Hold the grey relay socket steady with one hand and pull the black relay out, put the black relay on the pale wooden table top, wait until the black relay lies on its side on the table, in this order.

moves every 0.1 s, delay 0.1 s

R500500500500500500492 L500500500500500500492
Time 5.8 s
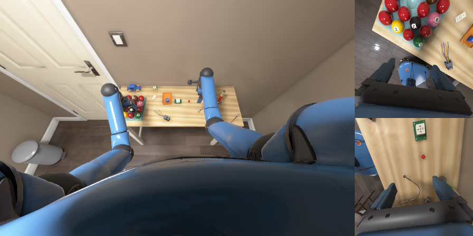C564 R538686388495600505498495600094e546637306 L416676349502600506593495537094e434644273

R497500497500501501500 L503500501501499500500
R492500494500503502484 L509499503502497500484
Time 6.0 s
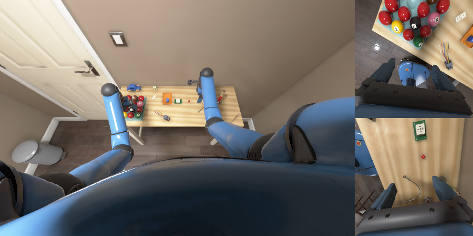C564 R537686388494600505499495600094e546637306 L416676349502600507593495538086e435644273

R485499489500505504500 L517499506504495500500
R478499486500506506489 L523500508506494500492
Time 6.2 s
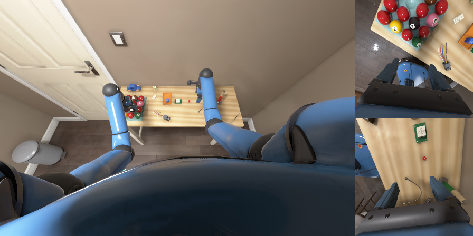C564 R534686386492600505503495600078e546638304 L420676351502600509591494541078e436644272

R475500483500507507500 L526500510507493499500
R474500482500508507492 L528501510506492497492
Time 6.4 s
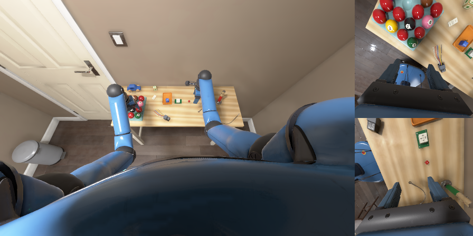C564 R529686382487599505508496600070e545640300 L425676353502599515589492545070e438645270

R474500482500508507500 L528501510505492495500
R474500483500507507500 L528502510503493494500
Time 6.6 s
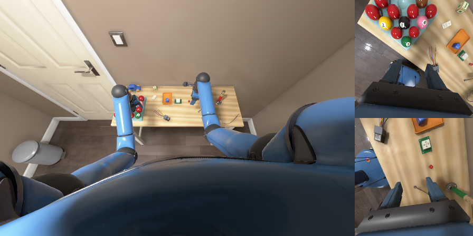C564 R523686378482598506515496599062e544642296 L432676355504598518585487550062e439645270

R474501483500507507500 L528503509501493494500
R474501483501508507500 L528504509500493493500
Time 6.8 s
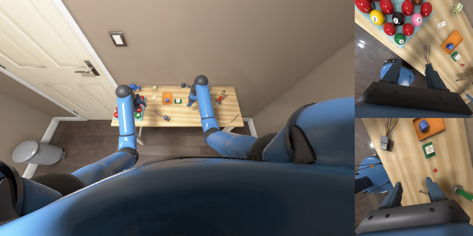C564 R517686374478597508520497598062e544644292 L438677357508598520582483555062e441645271

R475501483501508507500 L528504509498493493500
R475502483501507507500 L527505507496494493500
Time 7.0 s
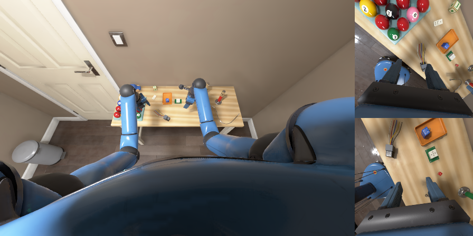C564 R512686371473596510527497596062e544646288 L444678360512598519578479559062e442644272

R475503484501507507500 L528507506494494492500
R475503484502508507500 L527508506492493492500
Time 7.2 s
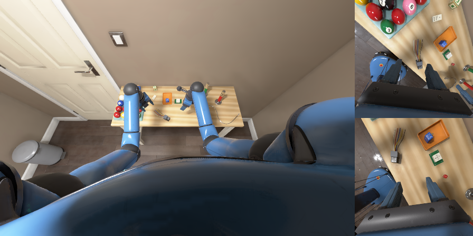C564 R506687367469594512532498595062e543647284 L450679361517597515574477564062e443643275

R475504484502508507500 L526510506490493493500
R475505484502507507500 L525512505488494494500
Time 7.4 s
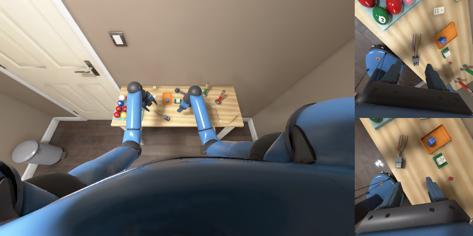C564 R501688363465592516538498592062e544648279 L456682363521597509569479570062e444641279

R475506485502507507500 L524514503486494494500
R476507486503508507500 L523516502485493494500
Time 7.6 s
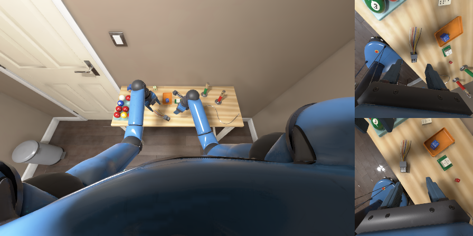C564 R495689360461590519543499590062e544649274 L462685363526597499564484575062e445638284

R477508487503507507500 L520518502485493495500
R479510488503507506500 L516518501486493497500
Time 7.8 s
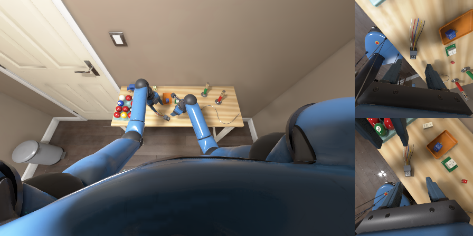C564 R490691357458588524548499587062e545650270 L466689364530595489560490580062e446635290

R483509491502506505500 L511515500489494498500
R489507494501503503500 L507511499492496499500
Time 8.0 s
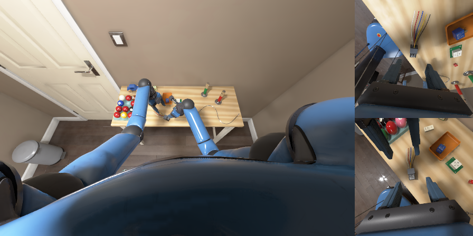C564 R486693355456586527553500585062e545651267 L469693364532593482556497583062e446631295

R494504497501502502500 L503507499495498499500
hold
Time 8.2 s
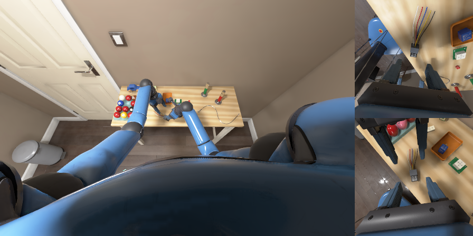C564 R484694354456585528554500584062e546651266 L470695364533592479554500584062e447629297

hold
hold
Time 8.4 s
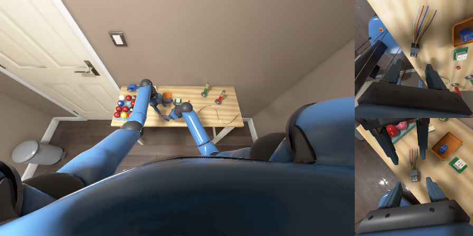C564 R484694354455585529554500584062e546651266 L470695364533592478554500584062e447629297

hold
R500501500
R500506500e500506500 L501505500e500507499
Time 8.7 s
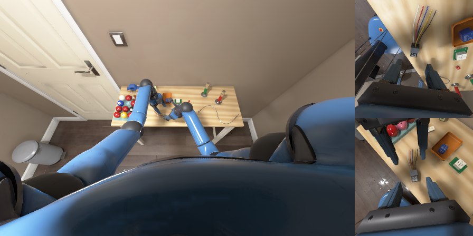C564 R484694354455585529554500584062e546651266 L470695364533592479554500584062e447629297

R500514500e500514500 L501514500e500515499
R500520499e500520500 L500521499e500521499
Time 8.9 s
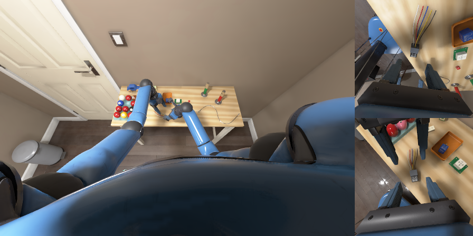C564 R484695354455585529554500584062e546652266 L470695364533592479554500584062e447630297

R500522500e500521500 L500523500e500522499
R500521500e500521500 L500521500e500522500
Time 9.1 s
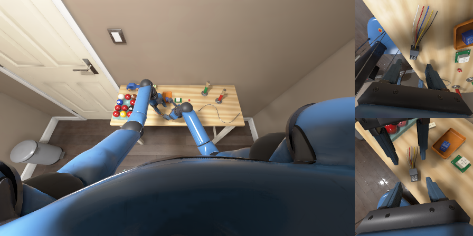C564 R484695354455585529554500584062e546652266 L470695363533592479554500584062e447630297

R500515500e500518500 L500515500e500519499
R500507499e500510500 L500507500e500510499
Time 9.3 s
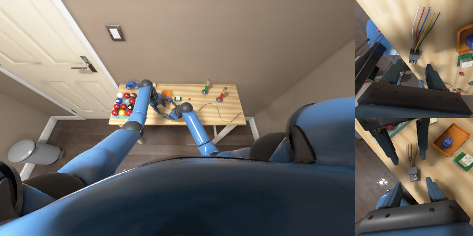C564 R484695354455585529554500584062e546652265 L470695363533592479554500584062e447630297

hold
hold
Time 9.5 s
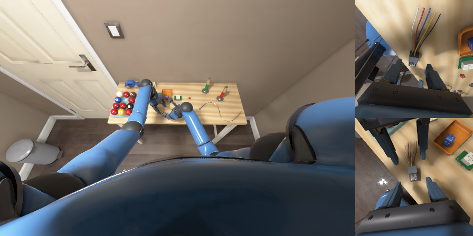C564 R484694354455585529554500584062e546651265 L470694364533592479554500584062e447629297

hold
R500500500
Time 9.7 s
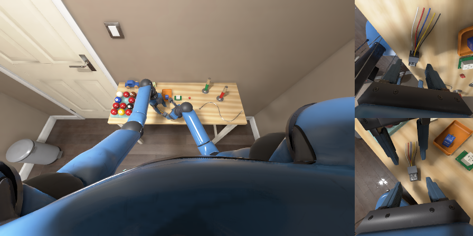C564 R484694354455585529554500584062e546651266 L470694364533592479554500584062e447629297

R500501501500500500481 L500501500500500500485
R498507502 L501506499
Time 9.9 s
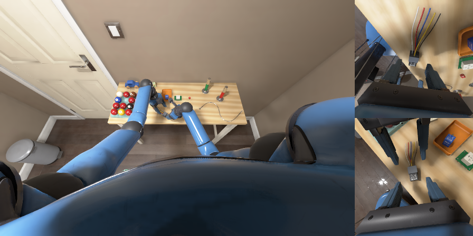C564 R484694354455585529554500584062e546651266 L470695364533592479554500584062e447629297

R496513502 L502514497
R493519503500499500500 L504521496500499501500
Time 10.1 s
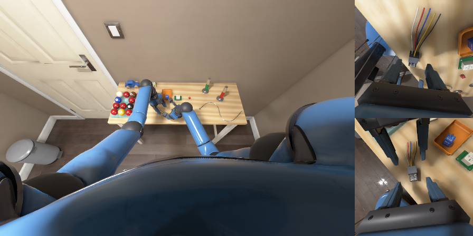C564 R484697355455585529554500584055e545651266 L470697363533592479554500584055e447629297

R492523505 L505524496
R492523505 L505523497
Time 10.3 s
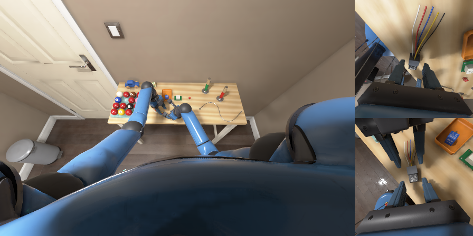C564 R482703356455585528553500585043e544650268 L471703362533592479554501584047e448629298

R494519504 L505520497
R496513503 L504514497501499500500
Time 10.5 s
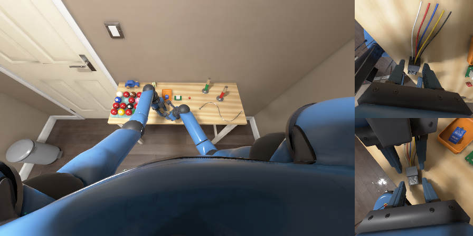C564 R480706356455585528553500585043e544650269 L472707362533592479554501584047e448628298

R497508502 L503509498
R498504501 L501505499
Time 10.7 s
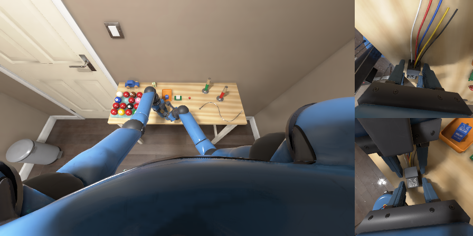C564 R480709357455585528554500584043e543650270 L473709361533592479553500585047e448628298

hold
hold
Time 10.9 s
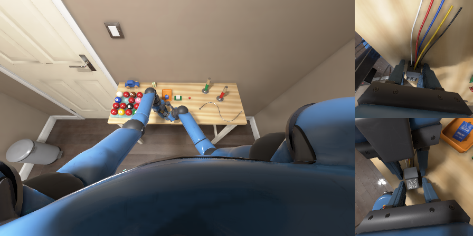C564 R479710358455585528554500584043e543650271 L473710361533592480553500585047e448628299

hold
R500500499500499500460 L500500499500500500460
R500500499500499500460 L500500499500500500460
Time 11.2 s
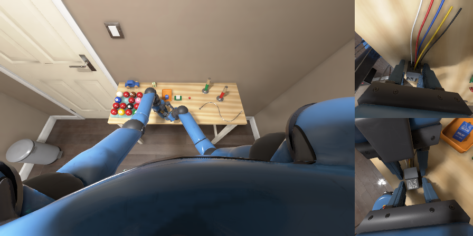C564 R479710357455585528553500585043e543650271 L473710361533592480553500585047e448628298

R500500500500500500460 L500500500500500500460
R500500500 L500499500
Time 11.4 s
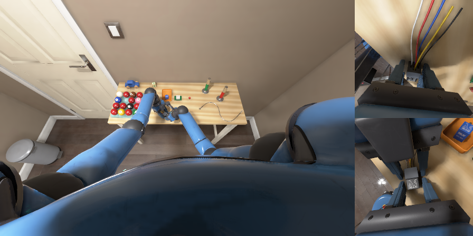C564 R479710357455585528553500585043e543650271 L473710361533592480553500585047e448628298

R500500500500500500462 L500499500500500500460
L500500499500500500468
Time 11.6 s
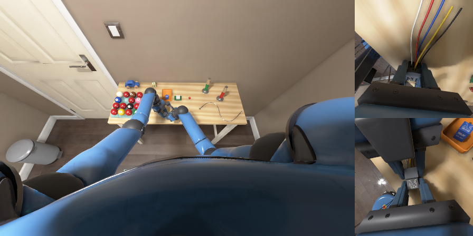C564 R479710357455585528553500585027e543650271 L473710361533592480553500585031e448628298

hold
hold
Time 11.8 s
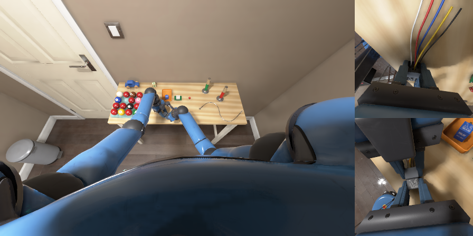C564 R479710357455585528553500585027e543650271 L473710361533592480553500585031e448628298

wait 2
R505500497500501500500 L498500500
R509500494501503500500 L497500501
R511500492501507501500 L495500503
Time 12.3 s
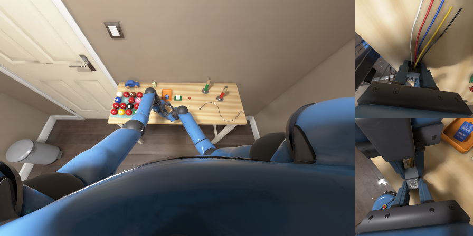C564 R480710357455584529553500585027e544650269 L474710361534592479553500585031e449628298

R512500491501509501500 L492500505
R512499492499502498500
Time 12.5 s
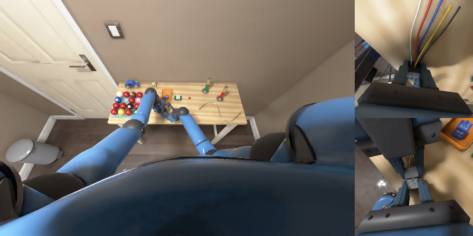C564 R480710356455583532558500582027e545651267 L474710360534591478554500584031e449627299

R512499494496492494500
R512499496494488491500
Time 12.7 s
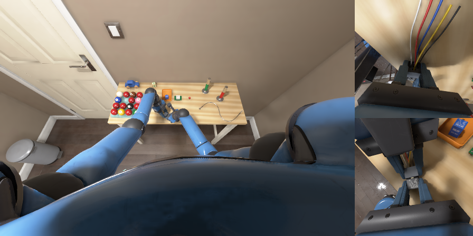C564 R481709356455584531556500583027e544650269 L475710360535591478553500585031e448627299

R512499496494489491500 L489500507502500503500
R511500494498498496500
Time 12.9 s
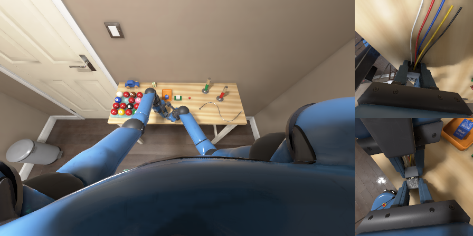C564 R481709356457587524548500588027e542650272 L475710360536591478553500585031e448627299

R510502492501508502500
R510502491503513504500
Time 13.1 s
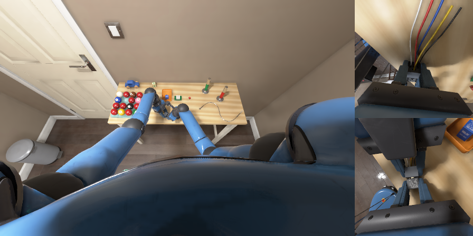C564 R481709356457587525550500587027e544650269 L475710360536591478553500585031e449627299

R510502491503512504500
R510501493499503499500 L489500506
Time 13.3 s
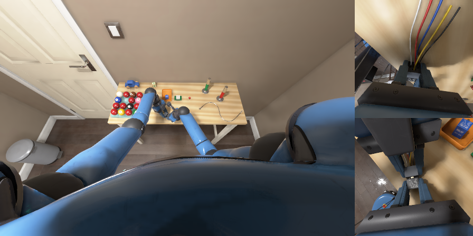C564 R481709356455584532557500582027e545651266 L475710360535591478554500584031e448627299

R511500495495493494500
R512500496494488491500
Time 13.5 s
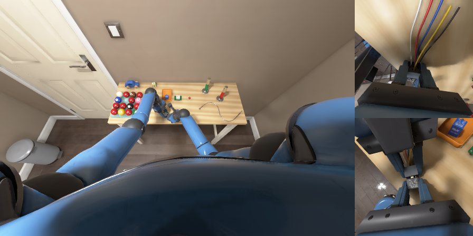C564 R481709356455584531556500583027e544650268 L474710360535591478553500585031e448627300

R512500496495488490500
R511501494498498496500
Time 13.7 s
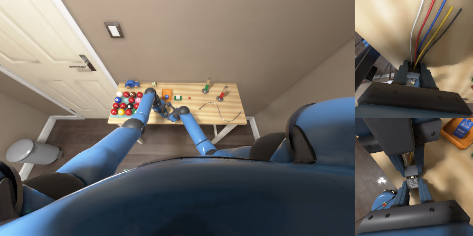C564 R482709356456587524548500588027e543650271 L475710360536591478553500585031e448627299

R510503492501509502500
R510503491502513504500
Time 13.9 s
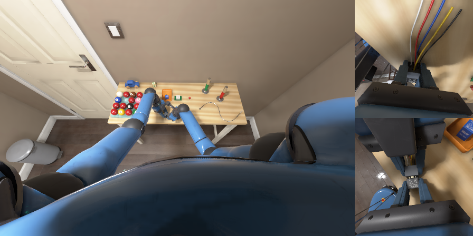C564 R482709356456586525549500587027e544650269 L475710360536591478553500585031e448627299

R510503492502513504500
R509502493501509502500
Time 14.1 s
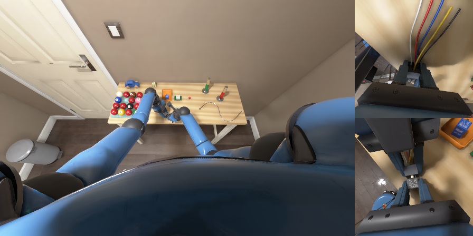C564 R482709355454583532557500582027e546651265 L474710361535591478554500584031e448627300

hold
hold
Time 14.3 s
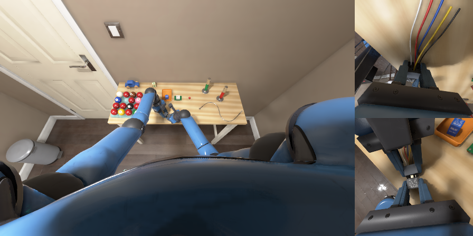C564 R482709355454581535561500579027e546651264 L474710361535591478554500584031e448627300

R511501495496496494500
R513500495494490491500
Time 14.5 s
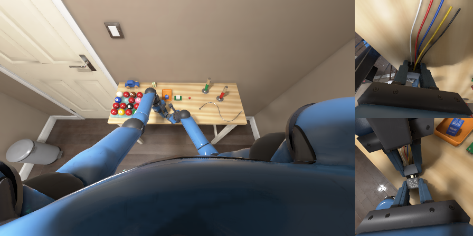C564 R482709355454582534560500580027e546651266 L474710360535591478554500584031e448627300

R513501495494487490500
R508500498495487490500
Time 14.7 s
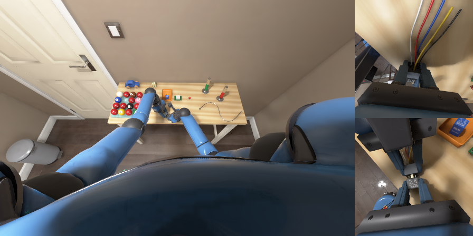C564 R485710354457586526552500585027e545651268 L472710362534592479553500585031e448627300

R501498502497492494500
hold
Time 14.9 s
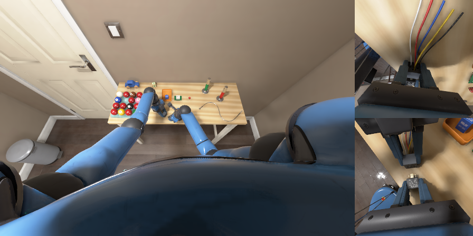C564 R485709354460590520544499590027e543650271 L472710362533592479553500585031e448627300

hold
R500499499
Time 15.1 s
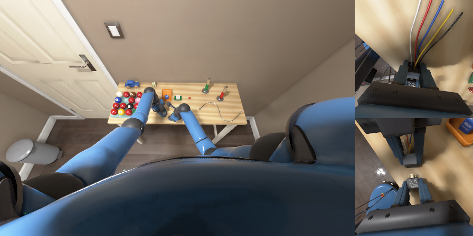C564 R486709354461590519544500590027e543650271 L472710362533592479553500585031e448627300

R501498499
R505494500500501501500
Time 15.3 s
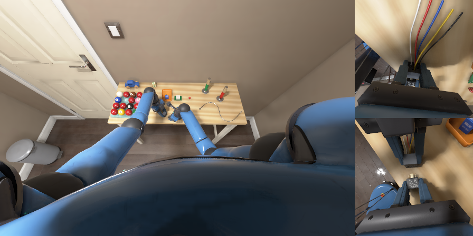C564 R485709354461590519544500590027e543650271 L472710362533592480553500585031e448627300

R510490501501502502500
R516491502502503503500
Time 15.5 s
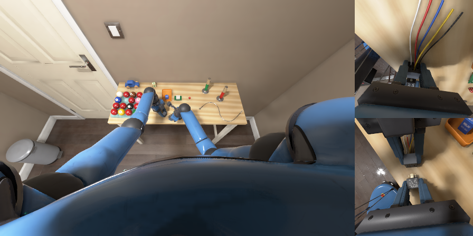C564 R487707354460590520545500589027e545650269 L472710362533592479553500585031e448627300

R522493504502503503500
R525498506502504503500
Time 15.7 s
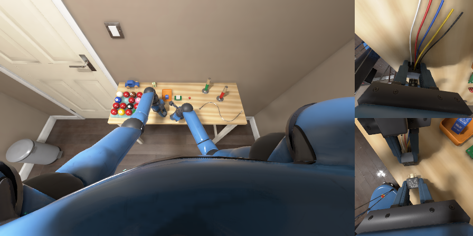C564 R491706355459588522547500588027e546651267 L472710362533592480553500585031e448627300

R523503507502504503500
R518508506502503503500
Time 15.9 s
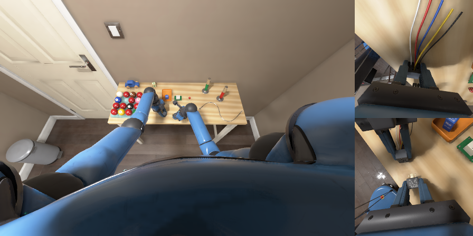C564 R496706356457587525550500587027e547651266 L472710362533592480553500585031e448627300

R512511504501503502500
R506510502501502502500
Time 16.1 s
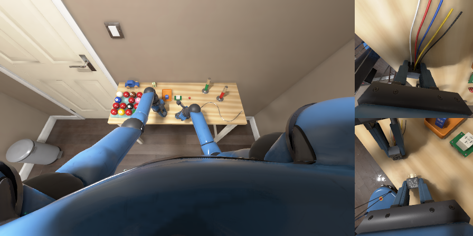C564 R500708357456586527552500586027e548651265 L472710362533592479553500585031e448627300

R502507500501501501500
R501504500
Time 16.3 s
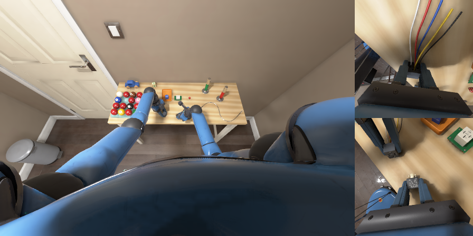C564 R501710358455585528553500585027e548651264 L472710362533592479553500585031e448627300

hold
hold
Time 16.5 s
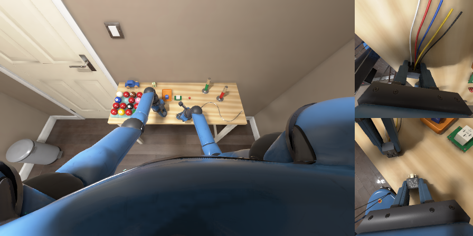C564 R501710358455584528553500585027e548651264 L472710362533592480553500585031e448627300

hold
R500501500499500499518 L500500500500500500518
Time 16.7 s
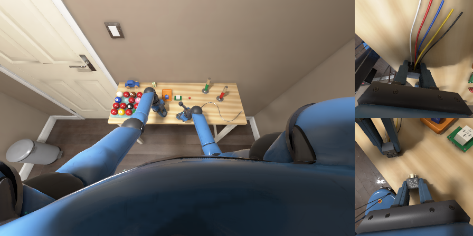C564 R501710358455584528553500585027e548651265 L472710362533592480553500585031e448627300

hold
R500501500500500500500
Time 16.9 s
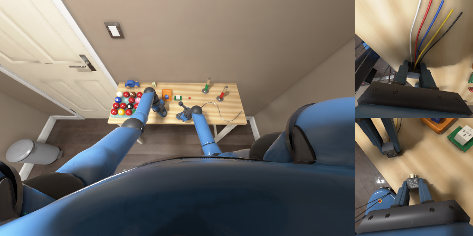C564 R501710358455585528553500585027e548651265 L472710362533592480553500585031e448627300

hold
hold
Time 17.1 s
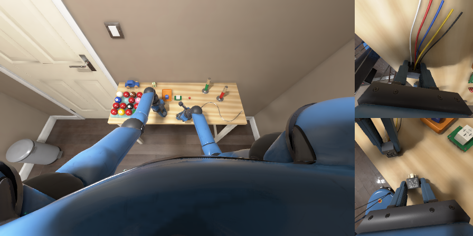C564 R501710358455585528553500585045e548651264 L472710362533592480553500585042e448627300

R500500500
hold
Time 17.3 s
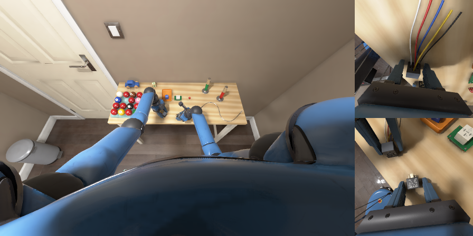C564 R501711358455585528553500585045e548651264 L472710362533592480553500585049e448627299

hold
R501496499 L499496501
R504489497 L498489502
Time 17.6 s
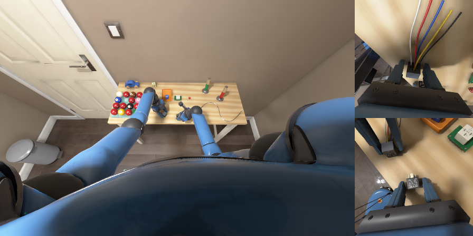C564 R501710358455585528553500585045e548651264 L472710362533592480553500585049e448627299

R507481496 L496480503
R509473494 L494471503
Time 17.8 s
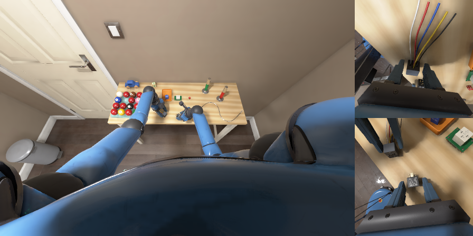C564 R503706357455585528553500585045e549651263 L471706363533592480553500585049e447628298

R509468493 L493466503
R509466494 L493465504
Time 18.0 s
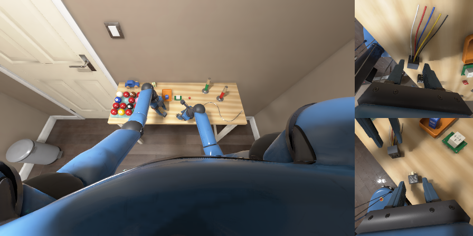C564 R505699355455585528553500585045e549651261 L469698364533592480553500585049e446629297

R507471495 L494470503
R505479497 L496478502
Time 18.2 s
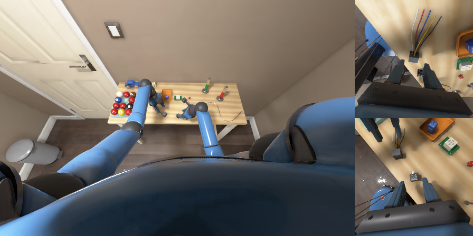C564 R506692354455585528553500585045e549651260 L468691365533592480553499585049e446630297

R503487499 L498487501
L500494501
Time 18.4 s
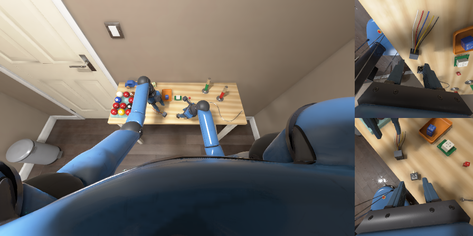C564 R507689354455585528553500585045e549651260 L467688365533592480553500585049e446630297

hold
hold
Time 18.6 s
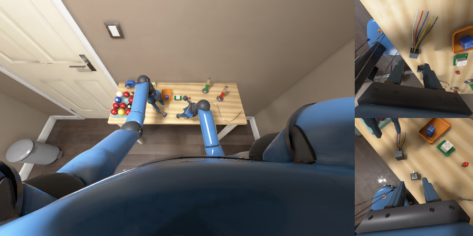C564 R507689354455585528553500585045e549651260 L467688365533592480553500585049e446629297

hold
hold
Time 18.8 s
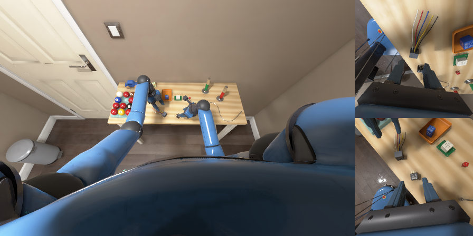C564 R507689354455585528553500585045e549651260 L467688365533592480553500585049e446629297

hold
hold
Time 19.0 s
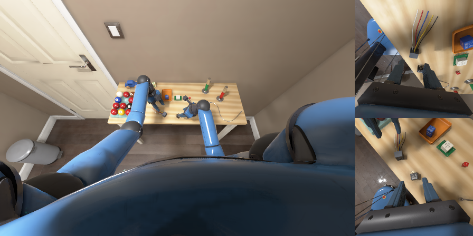C564 R507689354455585528553500585045e549651260 L467688365533592480553500585049e446629297

hold
hold
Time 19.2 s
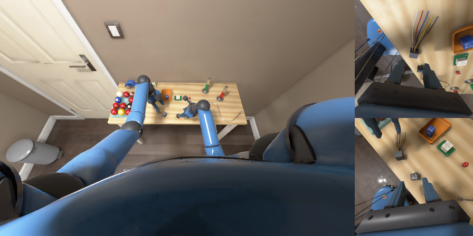C564 R507689354455585528553500585045e549651260 L467688365533592480553500585049e446629297

hold
hold
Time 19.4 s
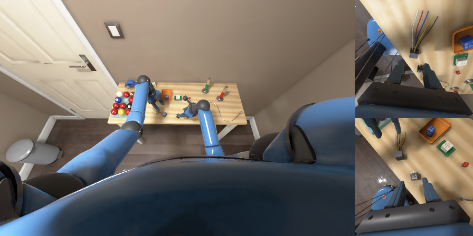C564 R507689354455585528553500585045e549651260 L467688365533592480553500585049e446629297

hold
hold
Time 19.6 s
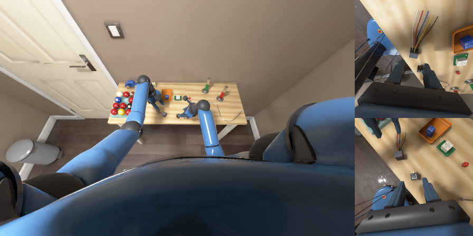C564 R507689354455585528553500585045e549651260 L467688365533592480553500585049e446629297

hold
hold
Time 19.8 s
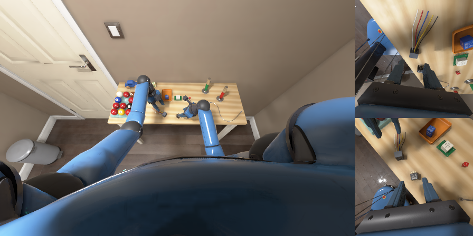C564 R507689354455585528553500585045e549651260 L467688365533592480553500585049e446629297

hold
hold
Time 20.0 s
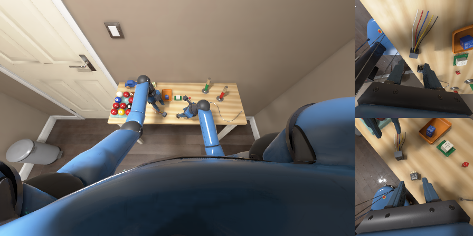C564 R507689354455585528553500585045e549651260 L467688365533592480553500585049e446629297

hold
hold
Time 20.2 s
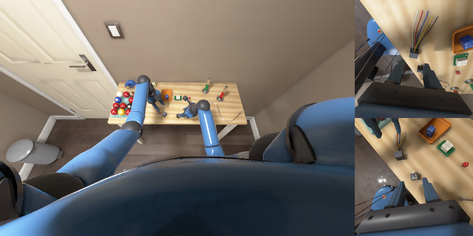C564 R507689354455585528553500585045e549651260 L467688365533592480553500585049e446629297

hold
hold
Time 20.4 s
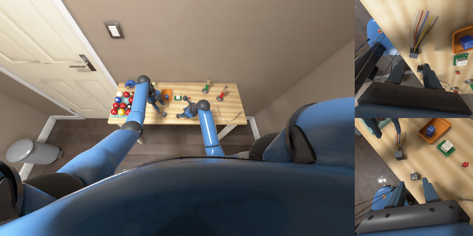C564 R507689354455585528553500585045e549651260 L467688365533592480553500585049e446629297

hold
hold
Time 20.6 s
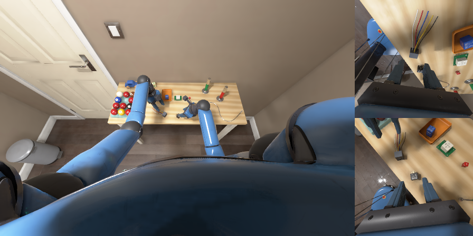C564 R507689354455585528553500585045e549651260 L467688365533592480553500585049e446629297

hold
hold
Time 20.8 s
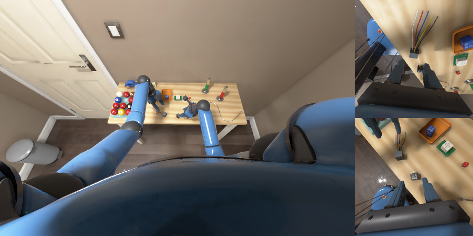C564 R507689354455585528553500585045e549651260 L467688365533592480553500585049e446629297

done
